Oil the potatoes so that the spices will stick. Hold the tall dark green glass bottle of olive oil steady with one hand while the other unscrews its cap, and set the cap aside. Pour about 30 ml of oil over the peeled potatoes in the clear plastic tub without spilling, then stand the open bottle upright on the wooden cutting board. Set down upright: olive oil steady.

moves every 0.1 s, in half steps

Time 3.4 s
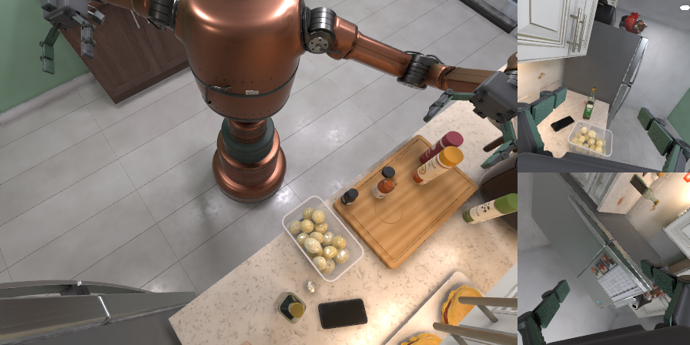C567 R382638380509531405591459495138e350671506 L609630322426514434433496574138e640685421

hold
R499508496500500498500 L498496498503500496500
R496522487501502494496 L495492495505500493494
R493544472500504488500 L488482489511498486500
R488566459500506482492 L481476484518498479490
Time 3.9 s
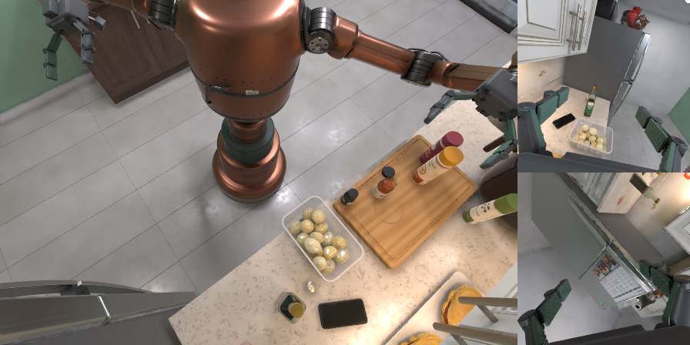C567 R381641378509531405590457494134e350672506 L608629321427519434433496574132e641681421

R486588446501506476500 L473474472524496474500
R484604436502508472497 L464482456524498472497
R485614430502508468500e498510491 L458498445521498476500
R489616424503510466495 L456516436516498481500
R493616423505510466500 L461528439511498488500
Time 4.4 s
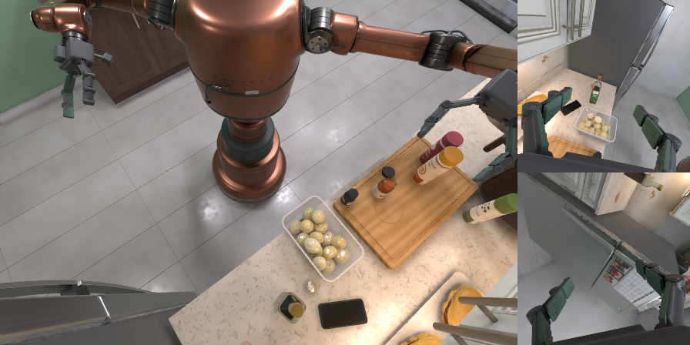C567 R378663364510529405578439490123e350675505 L600626312433542439431497573124e643658416

R499612424505510464495 L466534444505498493495
R506600428507508467500 L464540444503498495500
R515584434506508469500 L456550434501498494495
R521562445507508473500e474512436 L444564424
R525546454509508475493e478516436 L437578416501500496500
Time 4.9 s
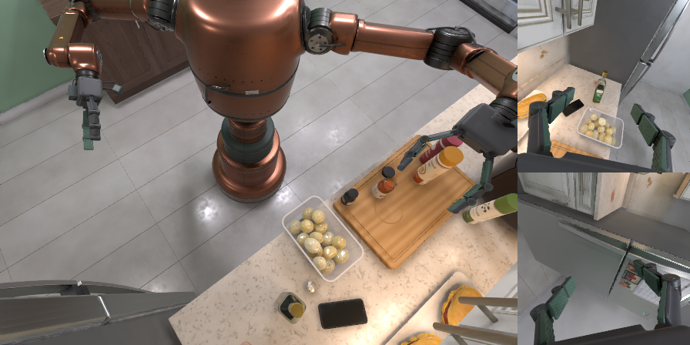C567 R380684348512530405559421482117e345679493 L590637296436548440430498572116e642650411

R534536454511506476500 L435586416
R549532447514506472491 L435590416500498500495
R567528440519508467500 L432592419
R582522435524510464492e478528357 L430596421498498500495
R594514435528510463500e483522340 L427598426498500498500
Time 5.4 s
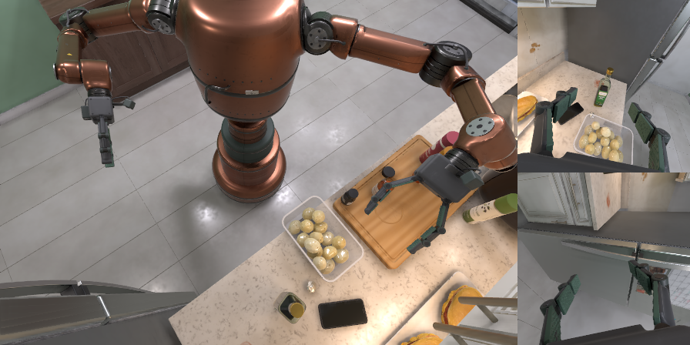C567 R393691336514539409538413469100e340686472 L576657279437549440430499571108e638654400

R600506436530510463493e494520327 L424600432500500498500
R604496439532510463500e508522316 L421602437500500498500
R607486442531510465494e524518307 L420602443503500496495
R611476445533510468500 L419604447
R616466450534510470494 L418604449503498496497
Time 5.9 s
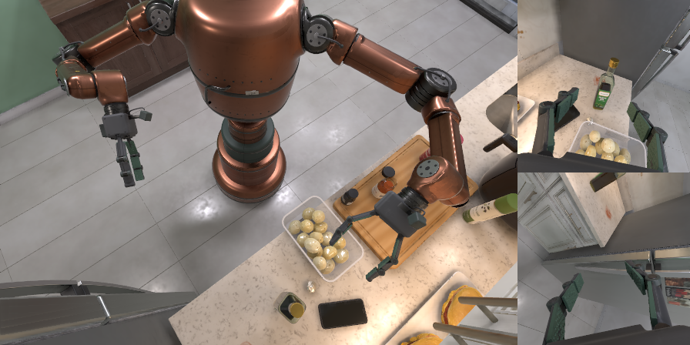C567 R415689323519555418512416447089e342690432 L560679266438552441430499572102e631666385

R618460452536510473500 L422602454503498496500
R620456452538512473496 L427592459503498495500
R613458455536510474500 L437576467
R606462460533510476500 L452558474
R586468468526508481500 L470536486
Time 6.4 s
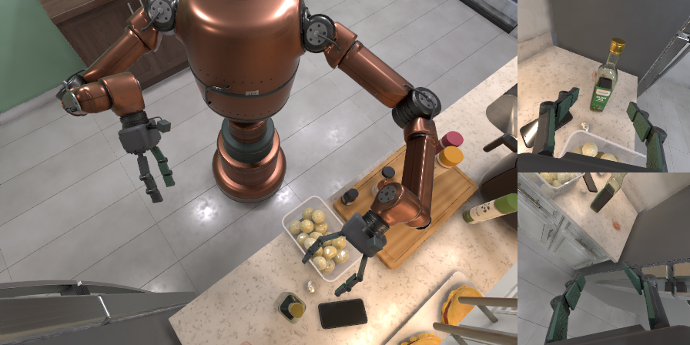C567 R440681313525571434491433426082e359685394 L546697258440554441429500571102e623674375

R564476476520506484500 L485516495
R540484485512504490500
R518492493505502495497
R504496499500500498497
hold
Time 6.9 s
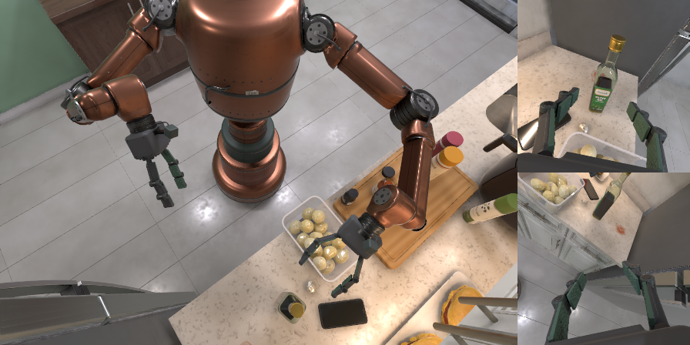C567 R446679310527574438486440421079e367682383 L545698258440554441429500571102e622676374

hold
hold
hold
R500500500 L493508495500500498497
L486518487500498498500
L474536475500496500495
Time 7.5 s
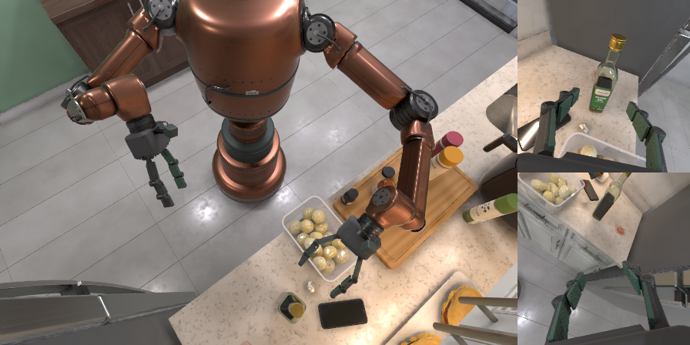C567 R446678310528574438486439422079e367683384 L545698257441554441429500571100e621676373

L464548466500494500495
L456560456500494500500
L449566449500492500496
L447566447
L445560446500494500496
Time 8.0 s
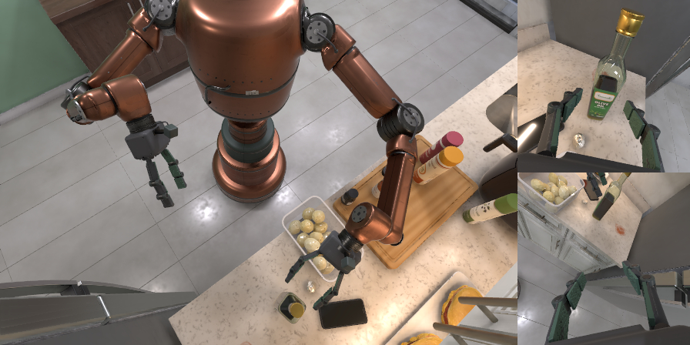C567 R446679310528574438486439422079e367683384 L535712247443555438426500568089e611683366

L451550447
L454540452
L465530460498498498500
L471522470
L485512483
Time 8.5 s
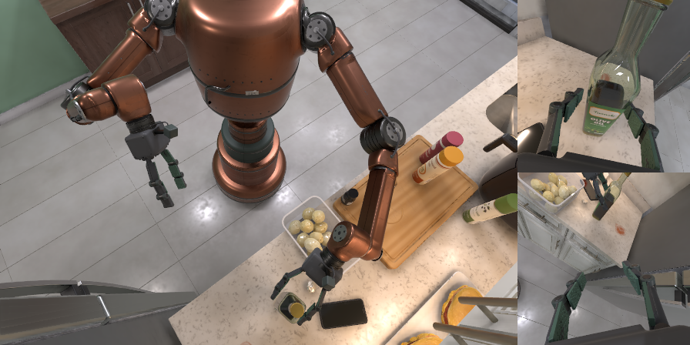C567 R446679310528574438486439422079e367683384 L526720238444555438425500567086e599687358

L493504493
hold
L500500500500500500460
L500500500500500500460
L500500500500500500460
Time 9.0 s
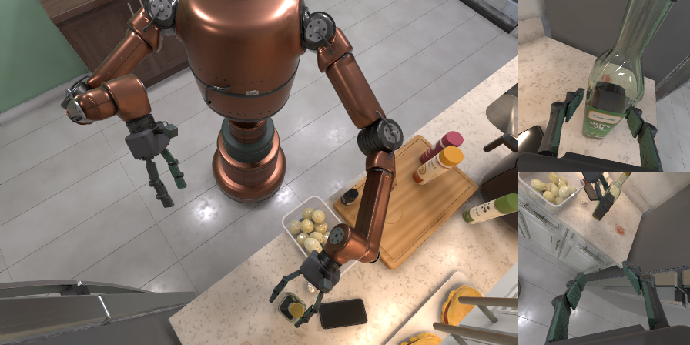C567 R446679310528574438486439422079e367683384 L525721236445555437425500566079e598687357

L500498502500500500460
L500498502500500500460
L500498502500500500460
L500498502500500500490
L500498502500500500490
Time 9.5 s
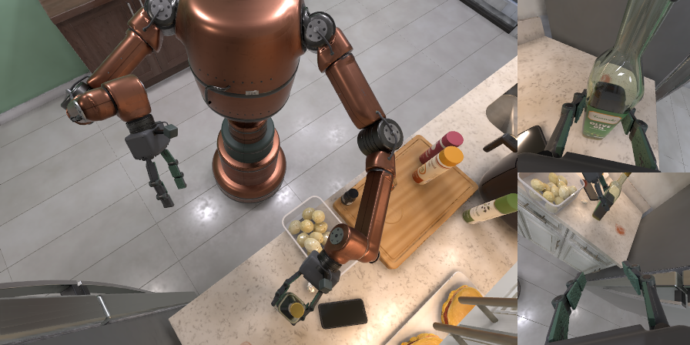C567 R446679310528574438486439422079e367683384 L525721236445555437425500566061e598687357

L500498502500500500490
hold
hold
hold
hold
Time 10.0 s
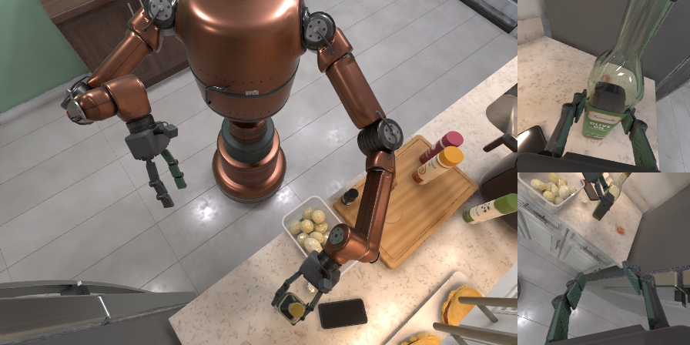C567 R446679310528574438486439422079e367683384 L525721236445555437425500566060e598687357

L500488502
L500476502
L500460500
L500444500
L502446500
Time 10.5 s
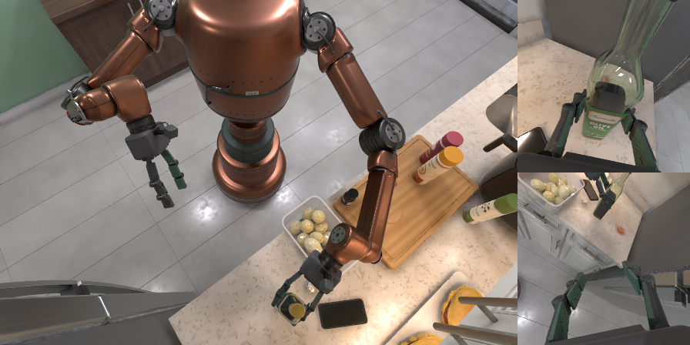C567 R446679310528574438486439422079e367683384 L525717236445555438425500566060e598685356

L502452502
L502468502
hold
hold
hold
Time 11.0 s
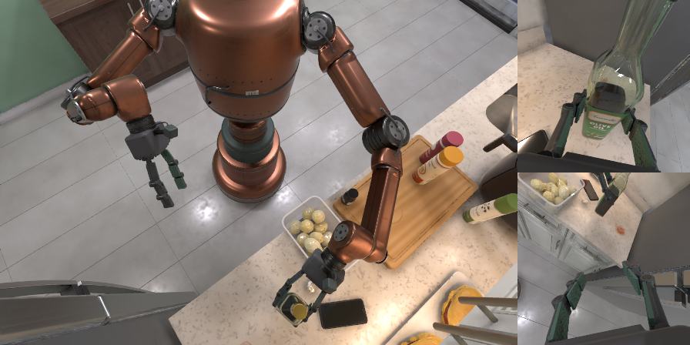C567 R446679310528574438486439422079e367683384 L525711236445555437425500566060e599682356

L500494502
hold
L499492504
hold
L499492504
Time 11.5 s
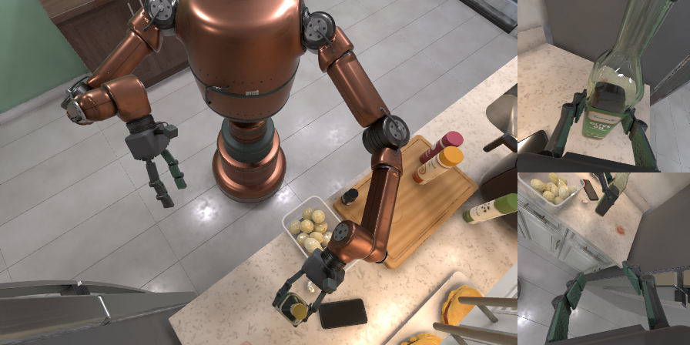C567 R446679310528574438486439422079e367683384 L525711237445555437425500566060e600682356

hold
L500494502
hold
R502498502
R515494497502502500500 L496494509496502499500
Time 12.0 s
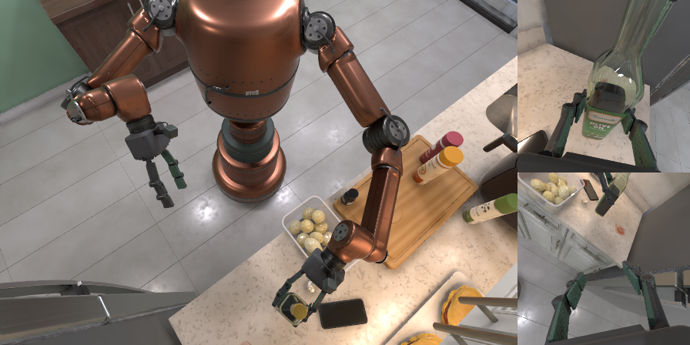C567 R446679310528574438486439422079e367683384 L525711237445555437425500566060e599682356

R533490490506504499497 L492496519495506497500
R559482481511508498500 L487496532489512494500
R579476473513510496494 L486498542486518489500
R589472471515512497500 L477498553480522486500
R587472471515510497500 L473496562479526484500
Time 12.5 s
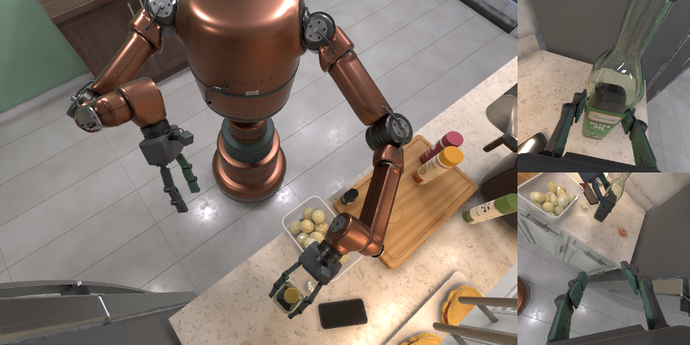C567 R459675305526578443481446418073e379677373 L522711243442553438432510572060e603683359

R576474476513510498500 L470498567477528483500
R567480481511508498496 L468496569475530483500
R567478479509510498500 L468498569475530483500
R574478476511510496500 L468498567477528481500
R572476476511510498500 L471498562479526484500
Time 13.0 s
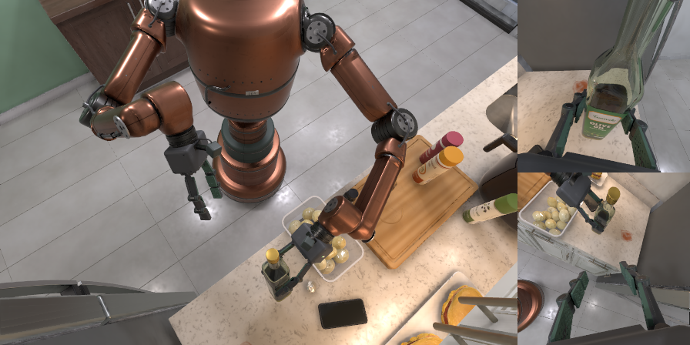C567 R474671299523582448474454415069e396668362 L515712257437550441451532581060e610685365

R567480479511508498495 L477498555480522486500
R565478478509508498500 L481496543484518489500
R574476476511510498496 L486496532489514492500
R585472470513512498500 L490496518
R592472469513512498500
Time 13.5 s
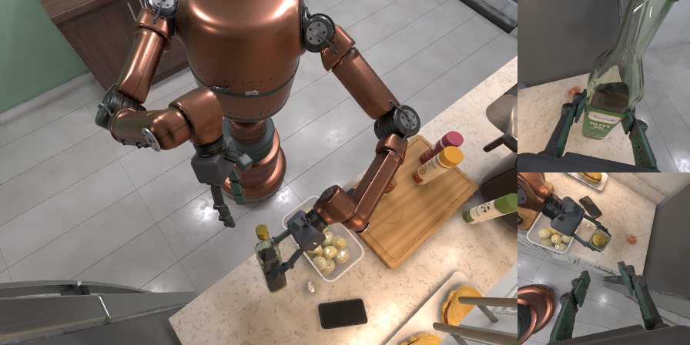C567 R490666294521587455467463413062e413658356 L511712265433549444464545582060e612686368

R581476473511512498500
R559482481507508497500
R530488492502506498500
hold
R502496500
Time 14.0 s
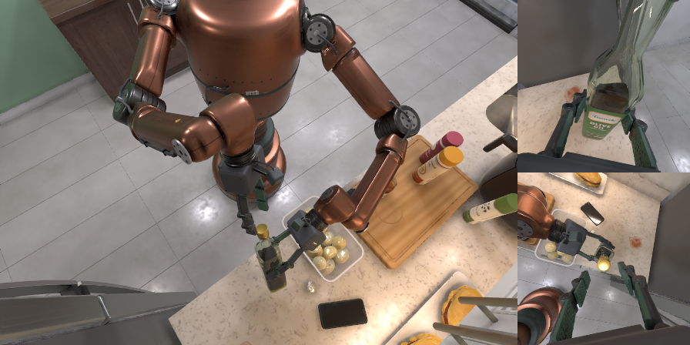C567 R502663289519589459462468413062e427650355 L511712266433549444464545582060e612686368

L500494502498500500500
hold
R498500502500500500494
R500506498
R504516493500500500487
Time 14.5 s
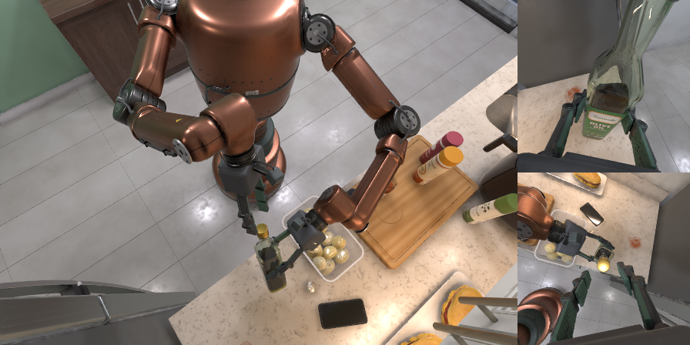C567 R502663289519589459462468413056e427650355 L511712266433549444464545582060e612686368

R509532485 L502496502
R512544480500500500496
R510544480
R509536484
R506522491
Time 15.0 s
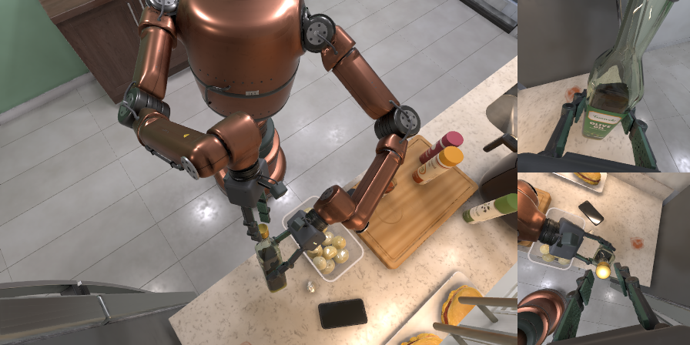C567 R505671285518589459462468413046e429653355 L511712265433549444464545582060e613686368

hold
hold
R498498502500500500460
R498498502500500500460
R498498502500500500460
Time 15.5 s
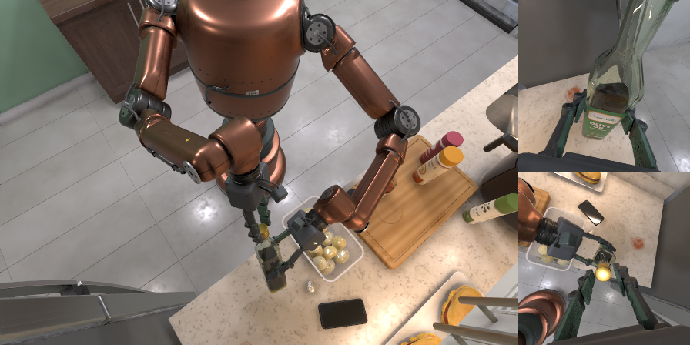C567 R505672284518589459462468413038e429654355 L511712266433549444464545582060e613686368

R500498502498500500462
hold
hold
R498498502500500500500
hold
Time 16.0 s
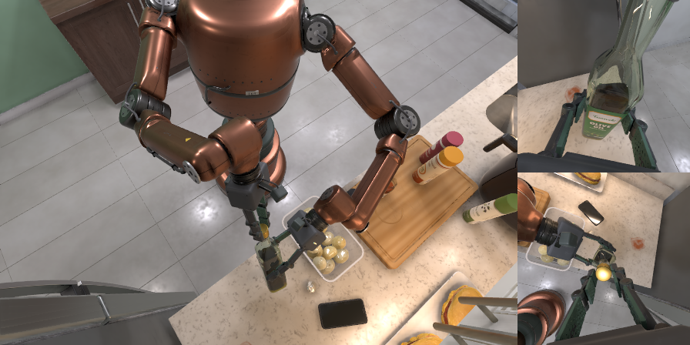C567 R505672284519589459462468413031e429654355 L511712266433549444464545582060e612686368

hold
hold
R500496502498496502500
R500496502496482507500
R500498502491462516500
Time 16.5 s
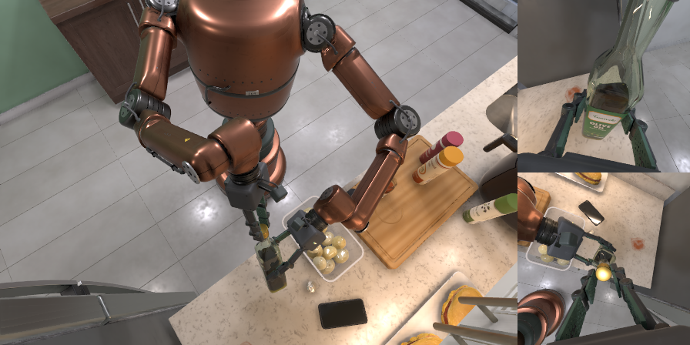C567 R505672284519589459464467413031e429654355 L511712265434549443463545581060e613686368

R499498504485428534500e496494501
R499496504478400547500
R499496504475384554500
R499496504473378556500
R499496504473378556500
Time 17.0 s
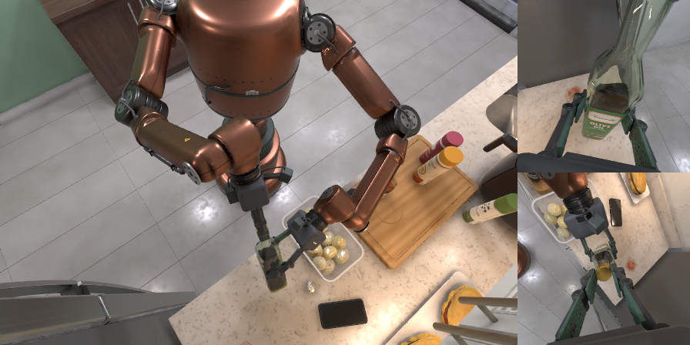C567 R505672284519589459537455418031e427651355 L512712266433549444464545582060e613686368

R497496504473378556500
R499494504475380556500
R499496504473380554500
R500494502473380554500
R497496504473380554500e492490500
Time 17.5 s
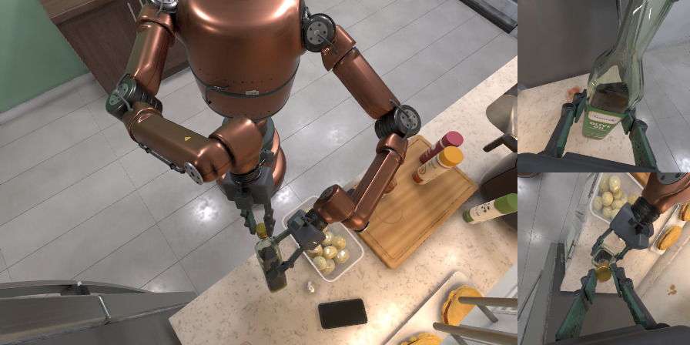C567 R505672284518589459594472482031e425646355 L511712266433549444464546581060e613686368

R497494504475380556500
R499494504473380556500
R499494504475378554500
R497494504475378554500
R497494504475378554500
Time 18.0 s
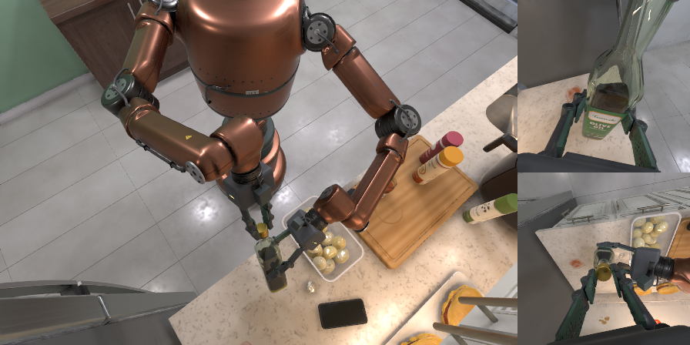C567 R505672284518589459567520571031e424642356 L511712266434549443464546582060e613685368

R497494504475378554500
R497494504475378554500
R497494504475380554500e492492498
R497494504475380554500
R497494505475380554500
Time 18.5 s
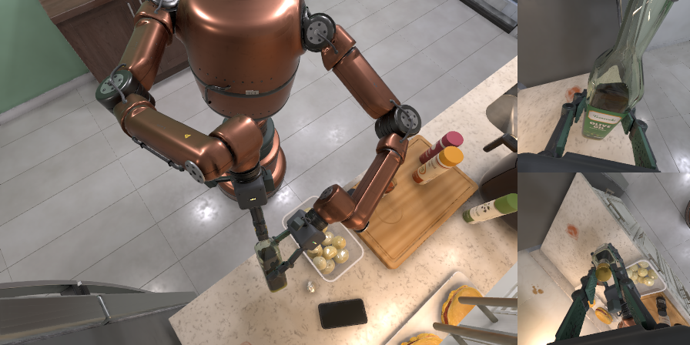C567 R505672285518589458476545586031e422640356 L511712266434549444464545582060e613685368

R497492504475378556500
R499492506475378556500
R499492504475378556500
R497492504475380556500
R497492504475380556500
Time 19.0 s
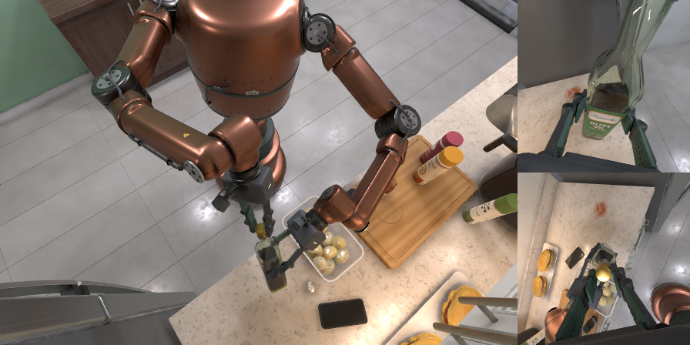C567 R505671285519589458407529520031e421637356 L512712266433549444464545582060e613686368

R497494504475386552500
R497494505482420537500e496498501
R497490505492458521500
hold
R499496504500498502500
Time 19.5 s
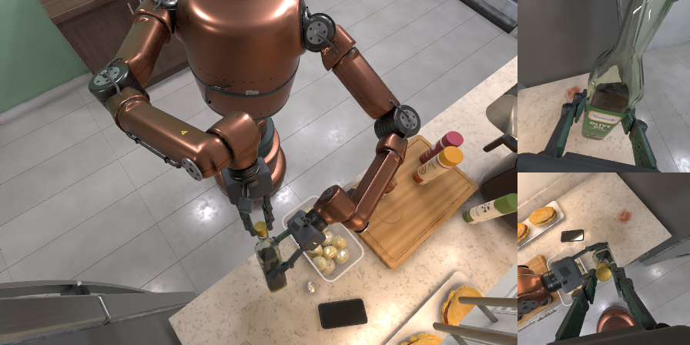C567 R504669285519589459406504467031e421635357 L511712266433549444464545582060e612686368

hold
hold
hold
hold
hold
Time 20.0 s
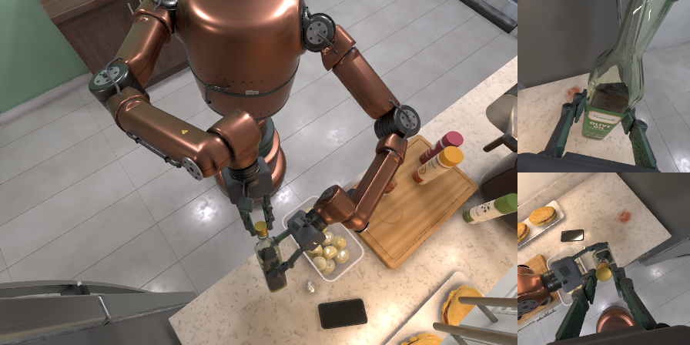C567 R504670286519589459406504467031e421635357 L511712266433549444464545582060e612686368

R499496504
hold
hold
hold
hold
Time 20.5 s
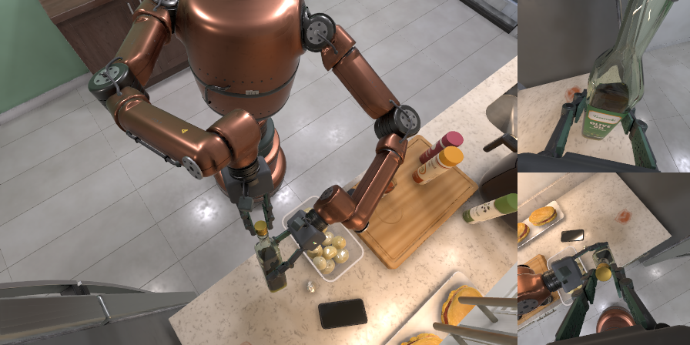C567 R504669286519589459406504467031e421635357 L511712266433549444464545582060e612686368

R496486509
R491472515
R480460518
R467462514 L499494504
R447480500502504498500 L501490506502496500500
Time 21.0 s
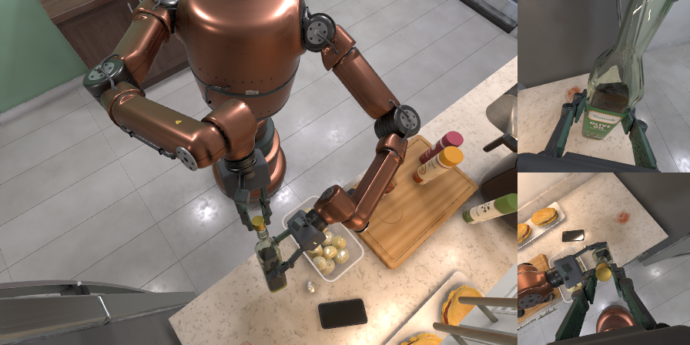C567 R502664288519589458406504467031e418632358 L512712266433549444464545582060e612686368

R430502482502506498500 L500482510507492504500
R419532466503508496500 L502470519513486509500
R423554456503510496500 L503460525518482514500
R443580448503512496500 L506454532521478516500
R467596442502514498500 L507448536525474519500
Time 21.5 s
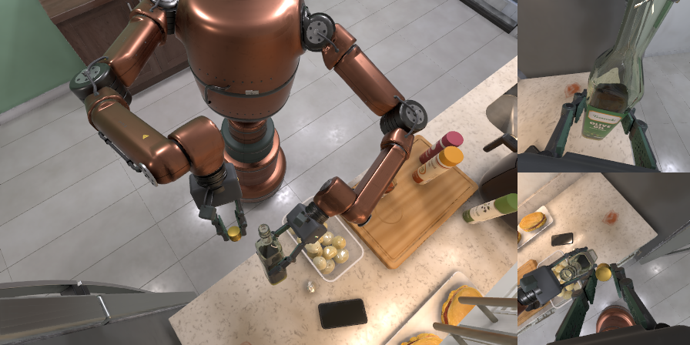C567 R488669282518589459404507472031e409637358 L512707269435550442455536582060e616680369

R486610438500514498500 L507444538527472520500
R496614438500516498500 L507442538528470522500
R498614438501516496500 L506444540528470522500
R498614438501516496500 L506450544528470522500
R500616441501514496500 L507456546528472522500
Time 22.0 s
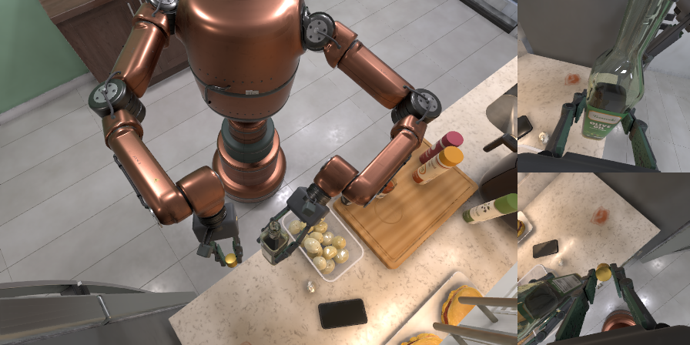C567 R485695267515590460402509484031e415649356 L513696277441553439433508573060e620670371

R503616445501514496500 L510466551528472522500
R505616454500512498500 L511478559528472522500
R509614463500512498500 L511488565529470520500
R513610476500510498500 L511494569529470520500
R515608485500508498500 L512498572529470520500
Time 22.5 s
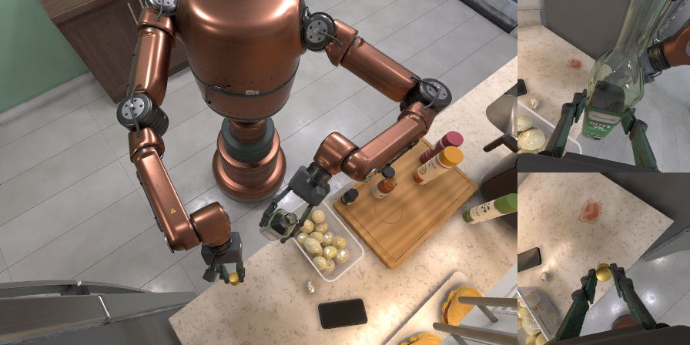C567 R486718258514591460401511492031e427660355 L516692288445557439420485558060e625665376

R516602493498506498500 L512502572528470522500
R518594500498506498500 L512504574528470522500
R516574503 L512502574528470522500
R513554505 L510502573529472520500
R507530504 L511500567527474520500
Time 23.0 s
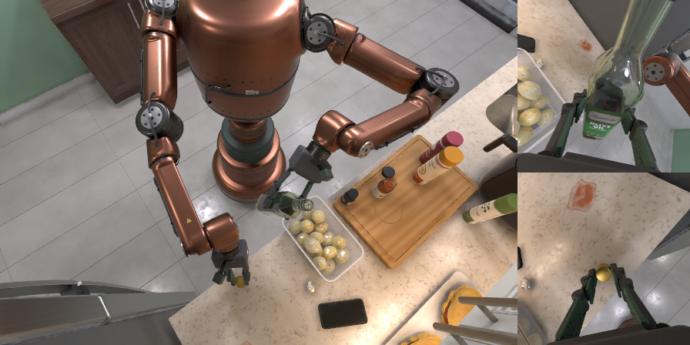C567 R489738256513590459401513497031e434669357 L518693303449561439414462533060e630662383

L509500559525476517500
L507500546520482514500
L503498535515486509500
L502498521
hold
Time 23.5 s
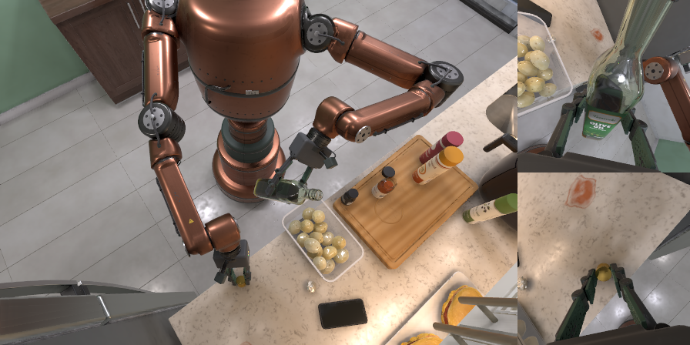C567 R490741257513590459401513496031e435670357 L520694314452565441415449514060e632659386

hold
hold
R498502502 L500496502502500502500
R498506502
R498512502
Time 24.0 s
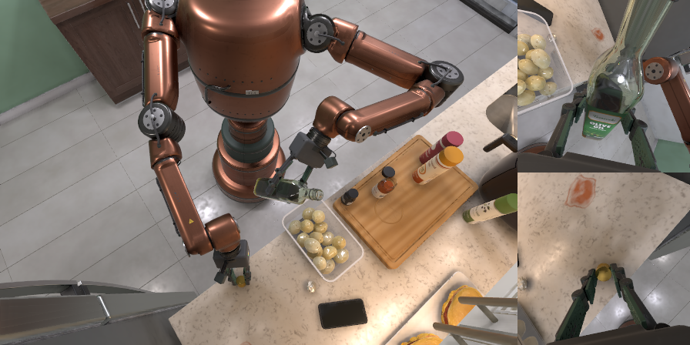C567 R490741257513590459401513496031e435670357 L520694314452565442415448512060e632659386

R500514502
R502514502
R500512500
R500512500
R500498502
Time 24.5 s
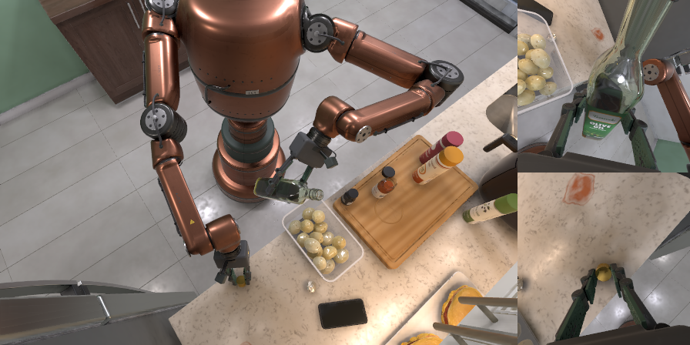C567 R490744257513590459401513496031e436672357 L520694315452565442415448512060e632659386

hold
hold
hold
hold
hold
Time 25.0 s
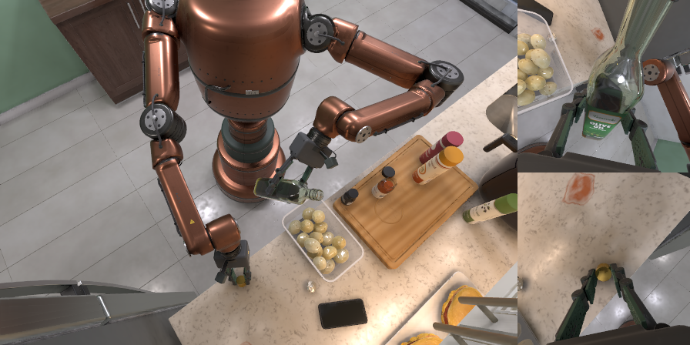C567 R490744257513590459401513496031e436672357 L520694314452565442415448512060e632659386

R498498500500500500516 L500500502503500505500
R498496500500500500518 L500504502506500509500
R497486505 L500508502509498514500
R495470513500500500520 L500512502513500519500
R489446524 L497518504518500524500
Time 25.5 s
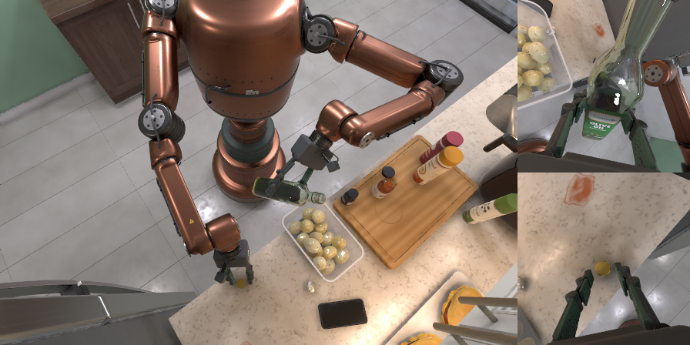C567 R490742257513590459401513497052e434671357 L520695314447564444419442509060e633661388

R481426533500500500515 L497524505524500531500
R469408543 L497528504528500534500
R458400547502500500517 L499530504529500536500
R452402546 L498528502527500536500
R453412540502500498505 L497528504527498538500
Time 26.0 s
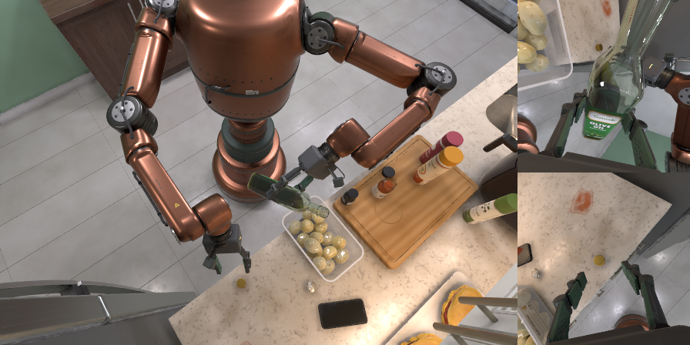C567 R483724265513590459401512497076e415662356 L520702315432559458436423496060e635670394

R463432531 L498524502526498536500
R473450523 L499518504526498534500
R485472513 L500508502522498531500
R493486507 L500502502521498529500
L500498502519500526500
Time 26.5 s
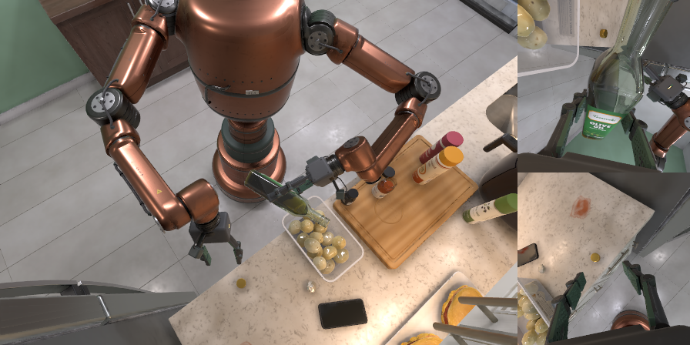C567 R478714270513590459401513497080e407657358 L520706315419548467456412480060e634684399

L500496502518500524500
L500496502516500520500
L498494502513500517500
L498494502511500515500
L498496502510500512500
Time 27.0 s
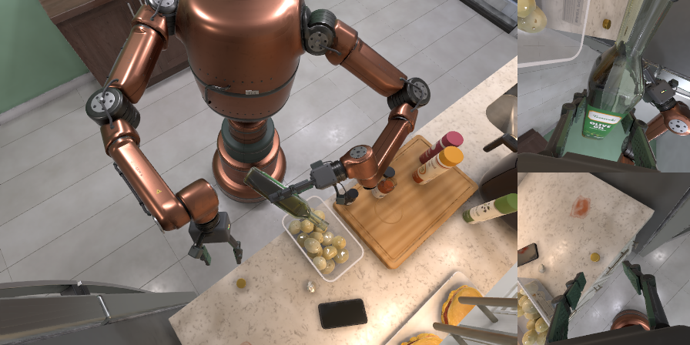C567 R478714270513591460401513497080e407657358 L520706315413540472468410471060e631693401

L500496502506498509500
L499496504505500507500
hold
hold
hold
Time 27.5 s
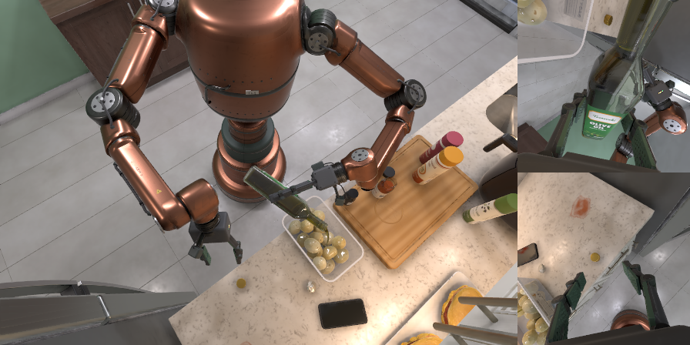C567 R478714270513591460401513497080e407657358 L519706315410536473474409467060e630695402

hold
hold
hold
L500496500497500495500
L500498500494500491500
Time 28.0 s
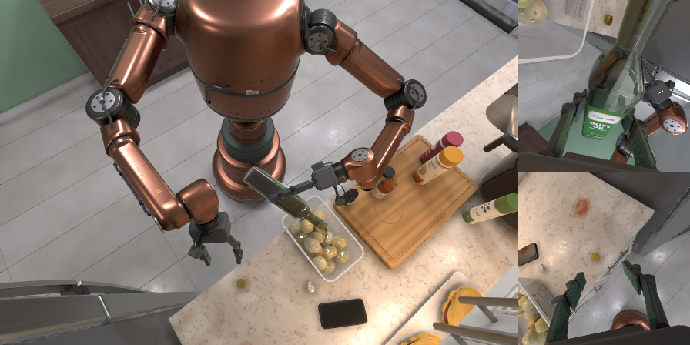C567 R478714270513591460401513497080e407657358 L519706315411536473473409467060e630695402

L500496500489500485500
L500498502484500480500
L502496502479500473500
L502496502476500467500
L502490502473500464500
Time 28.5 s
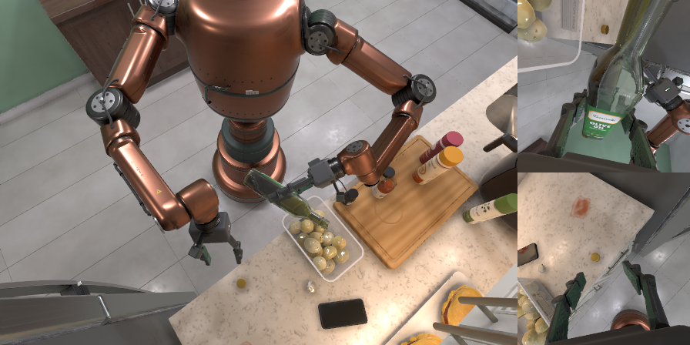C567 R478714270513591460401513497080e407657358 L520706315418546468459412479060e633685399

L502484502473500464500
L502474500473502464500
L508468500474500464500
L536462491479494463500
L571462482483486464500
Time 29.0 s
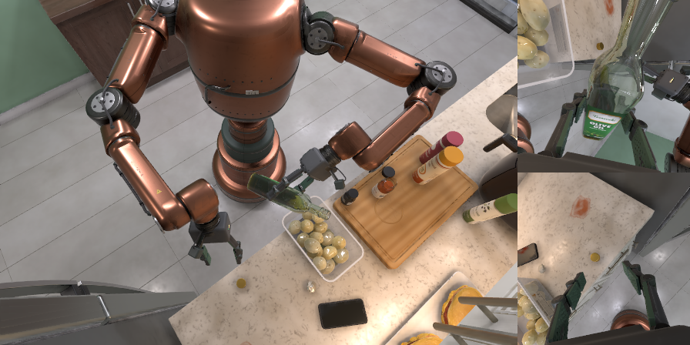C567 R478714270513591460401513497080e407657358 L521702314433560456435424495060e636666395

L599460473487480465500
L610462471489478465500
L610460469489476465500
L610462471489476463500
L612466471489476463500
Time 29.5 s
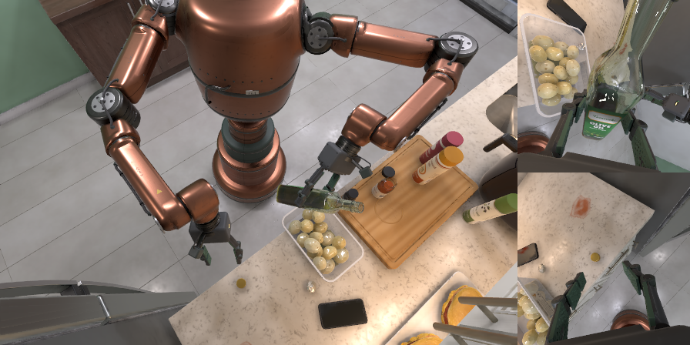C567 R478714270513591460401513497080e407657358 L544695308459569441418443490060e638646401

L616468470489476463500
L621472467489478465500
L625476466489478465500
L627484466489478465500
L629488467489478465500
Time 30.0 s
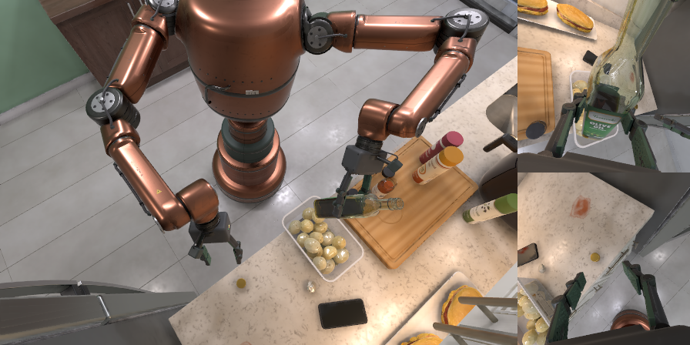C567 R478714270513591460401513497080e407657358 L570690300489571430408466480060e638634408

L627494468488478467500
L629498467490480469500
L627504468490480469500
L627506468492482470500
L622514469491482472500
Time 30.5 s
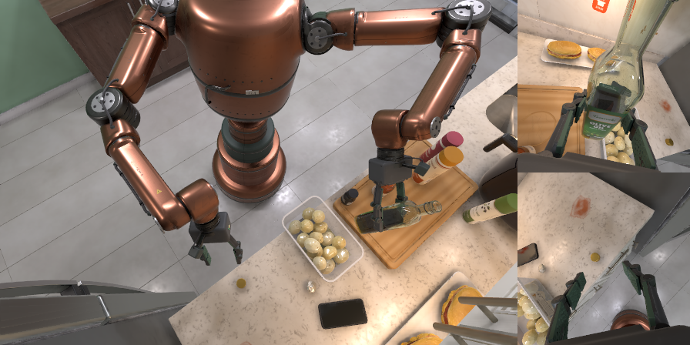C567 R478714270513591460401513497080e407657358 L597690293516564425406485468060e638630411

L616524470491482474500
L601544475493484476500
L582560480494488480500
L555576489496492487500
L532578494498494491500
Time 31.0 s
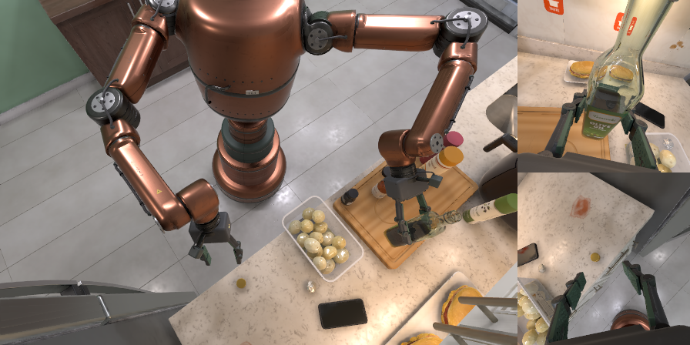C567 R478714270513591460401513497080e407657358 L617698287533556424409498459060e639637408

L513570498
L504554503
L500530502
L497512504
hold
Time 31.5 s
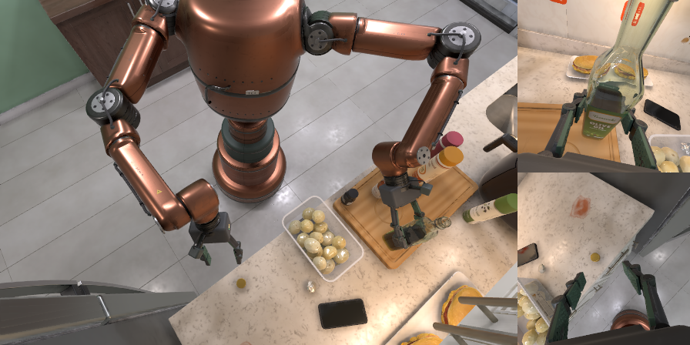C567 R478714270513591460401513497080e407657358 L620711286536555424410500457060e640645406

hold
hold
hold
hold
hold
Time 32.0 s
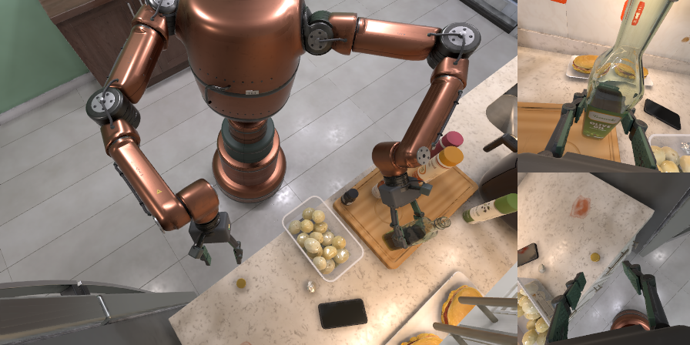C567 R478714270513591460401513497080e407657358 L620712286536555424410500457060e640645406

hold
hold
hold
hold
hold
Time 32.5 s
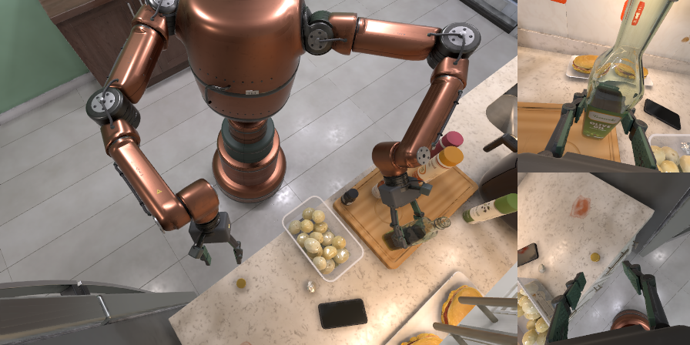C567 R478714270513591460401513497080e407657358 L620712286536555424410500457060e640645406

hold
hold
hold
hold
hold
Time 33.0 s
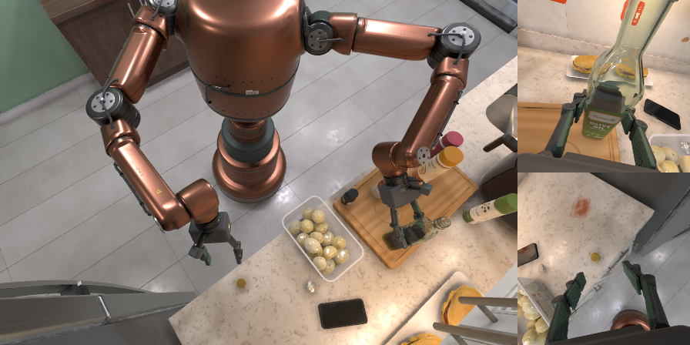C567 R478714270513591460401513497080e407657358 L620712286536555424410500457060e640645406

hold
hold
hold
hold
hold
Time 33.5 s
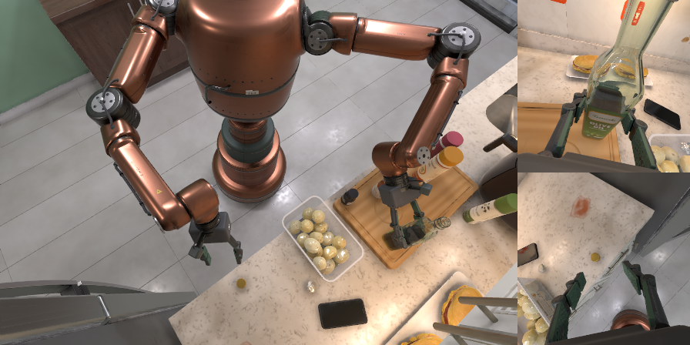C567 R478714270513591460401513497080e407657358 L620712286536555424410500457060e640645406

hold
hold
hold
hold
hold
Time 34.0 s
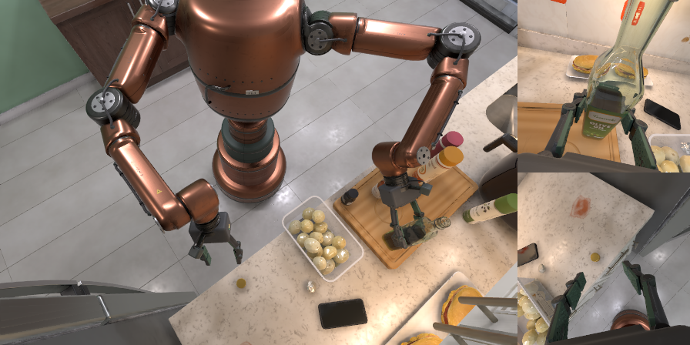C567 R478714270513591460401513497080e407657358 L620712286536555424410500457060e640645406

hold
hold
hold
L498498502
L498502502498500500500
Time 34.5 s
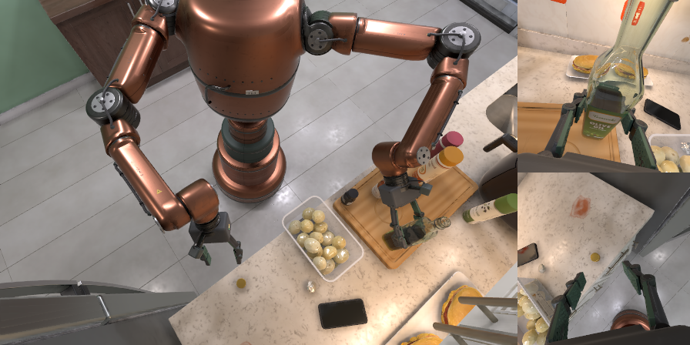C567 R478714270513591460401513497080e407657358 L620712286536555424410500457060e640645406

L498508502
L499510504e500500500
L497510504e499500496
L497508504
L497512504
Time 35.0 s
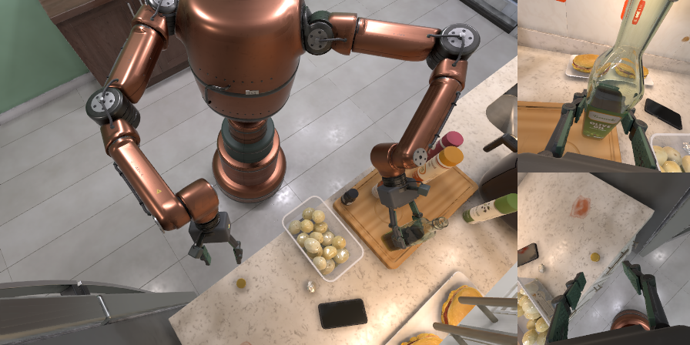C567 R478714270513590460401513497080e407657358 L620713286536554424410500457060e640646405

L500518502
R500500500 L500498502
hold
hold
hold
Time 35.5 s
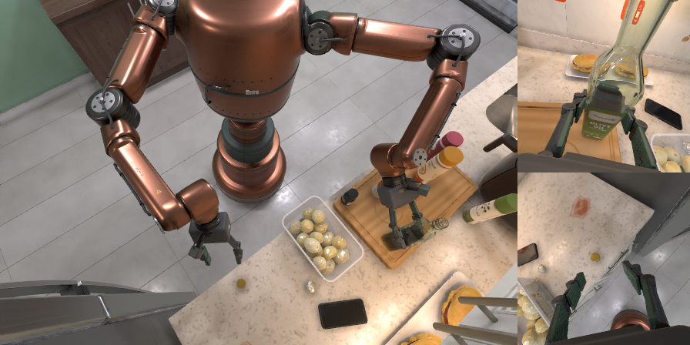C567 R478714270513591460401513497080e407657358 L620713286536554424410500457060e640646405

hold
hold
L500500502500500500526
hold
hold
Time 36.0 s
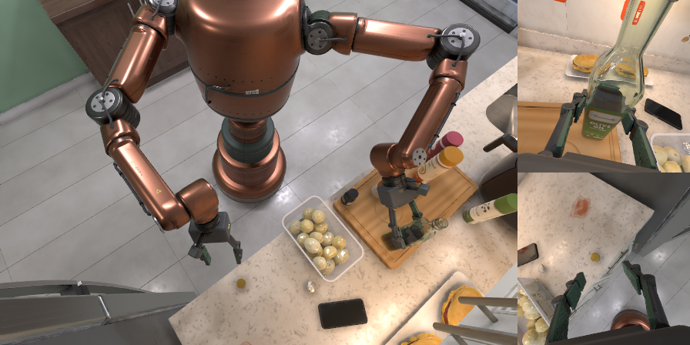C567 R478714270513591460401513497080e407657358 L620713286536554424410500457065e640646406

hold
hold
hold
L497494505
L493486515
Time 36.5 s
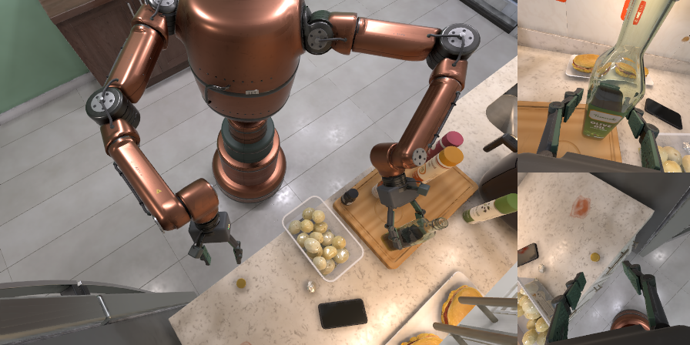C567 R478714270513591460401513497080e407657358 L620713286536554424410500457086e640645406

L486472530
L477458546
L469440561500500500503
L463426572
L464412577
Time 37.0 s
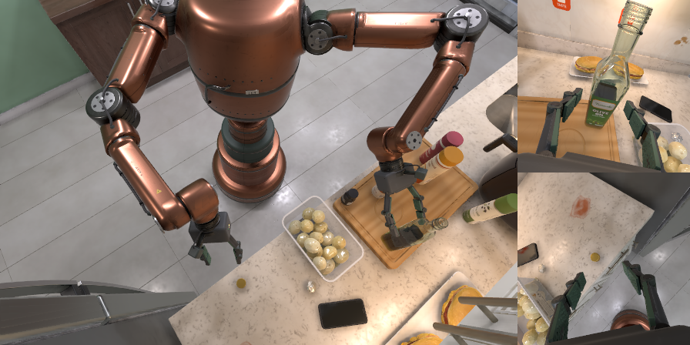C567 R478714270513591460401513497080e407657358 L616706295536554424409500457090e639632411

L465402575
L469398565
L473402554
R500498500 L479416543
L486434532
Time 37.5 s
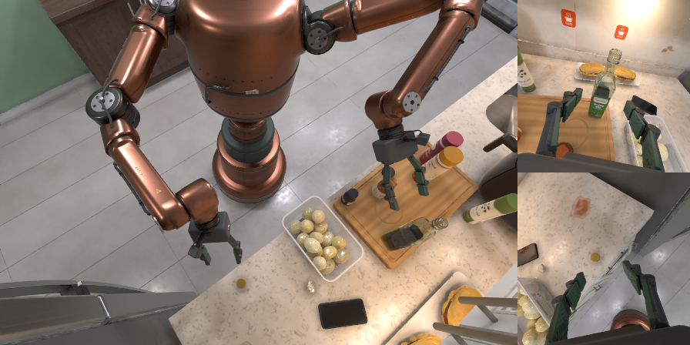C567 R478714270513591460401513497080e407657358 L609684310536554424410500457089e630607423

L490456520
L496476509
hold
L500498500
hold
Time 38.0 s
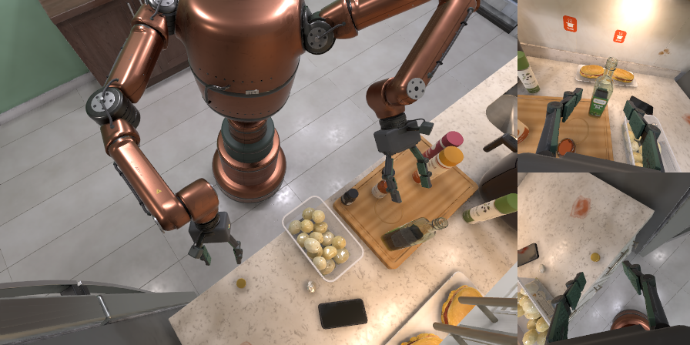C567 R478714270513591460401513497080e407657358 L608678312536554424410500457089e626602427

hold
hold
hold
L500502500
hold
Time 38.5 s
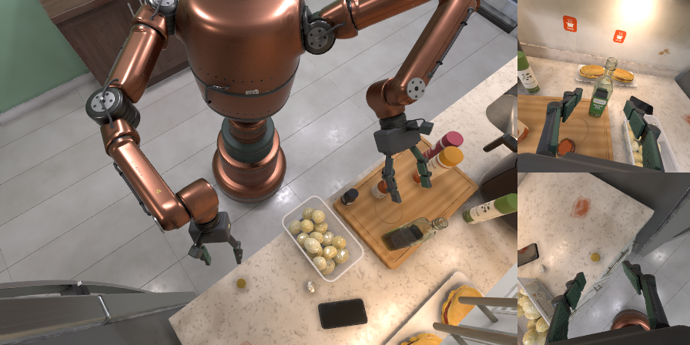C567 R478714270513591460401513497080e407657358 L608678312536554424410500457089e627602427

hold
hold
hold
hold
hold
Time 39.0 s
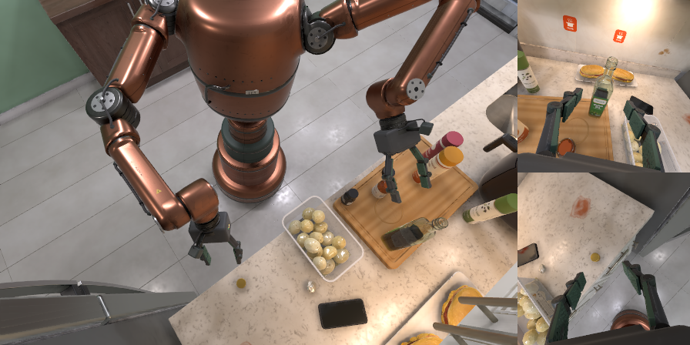C567 R478714270513591460401513497080e407657358 L608679312536554424410500457089e627602427

hold
hold
hold
hold
hold
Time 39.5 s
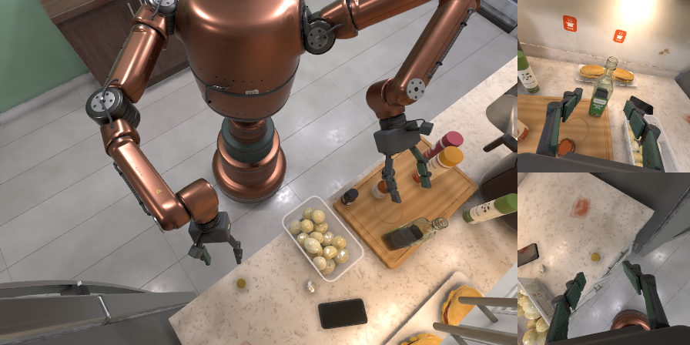C567 R478714270513591460401513497080e407657358 L608679312536554424410500457089e627602427

hold
hold
hold
hold
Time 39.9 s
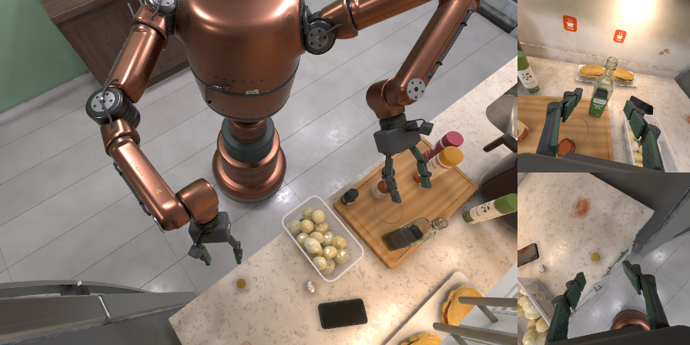C567 R478714270513591460401513497080e407657358 L608679312536554424410500457089e627602427

hold
hold
hold
hold
hold
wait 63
done
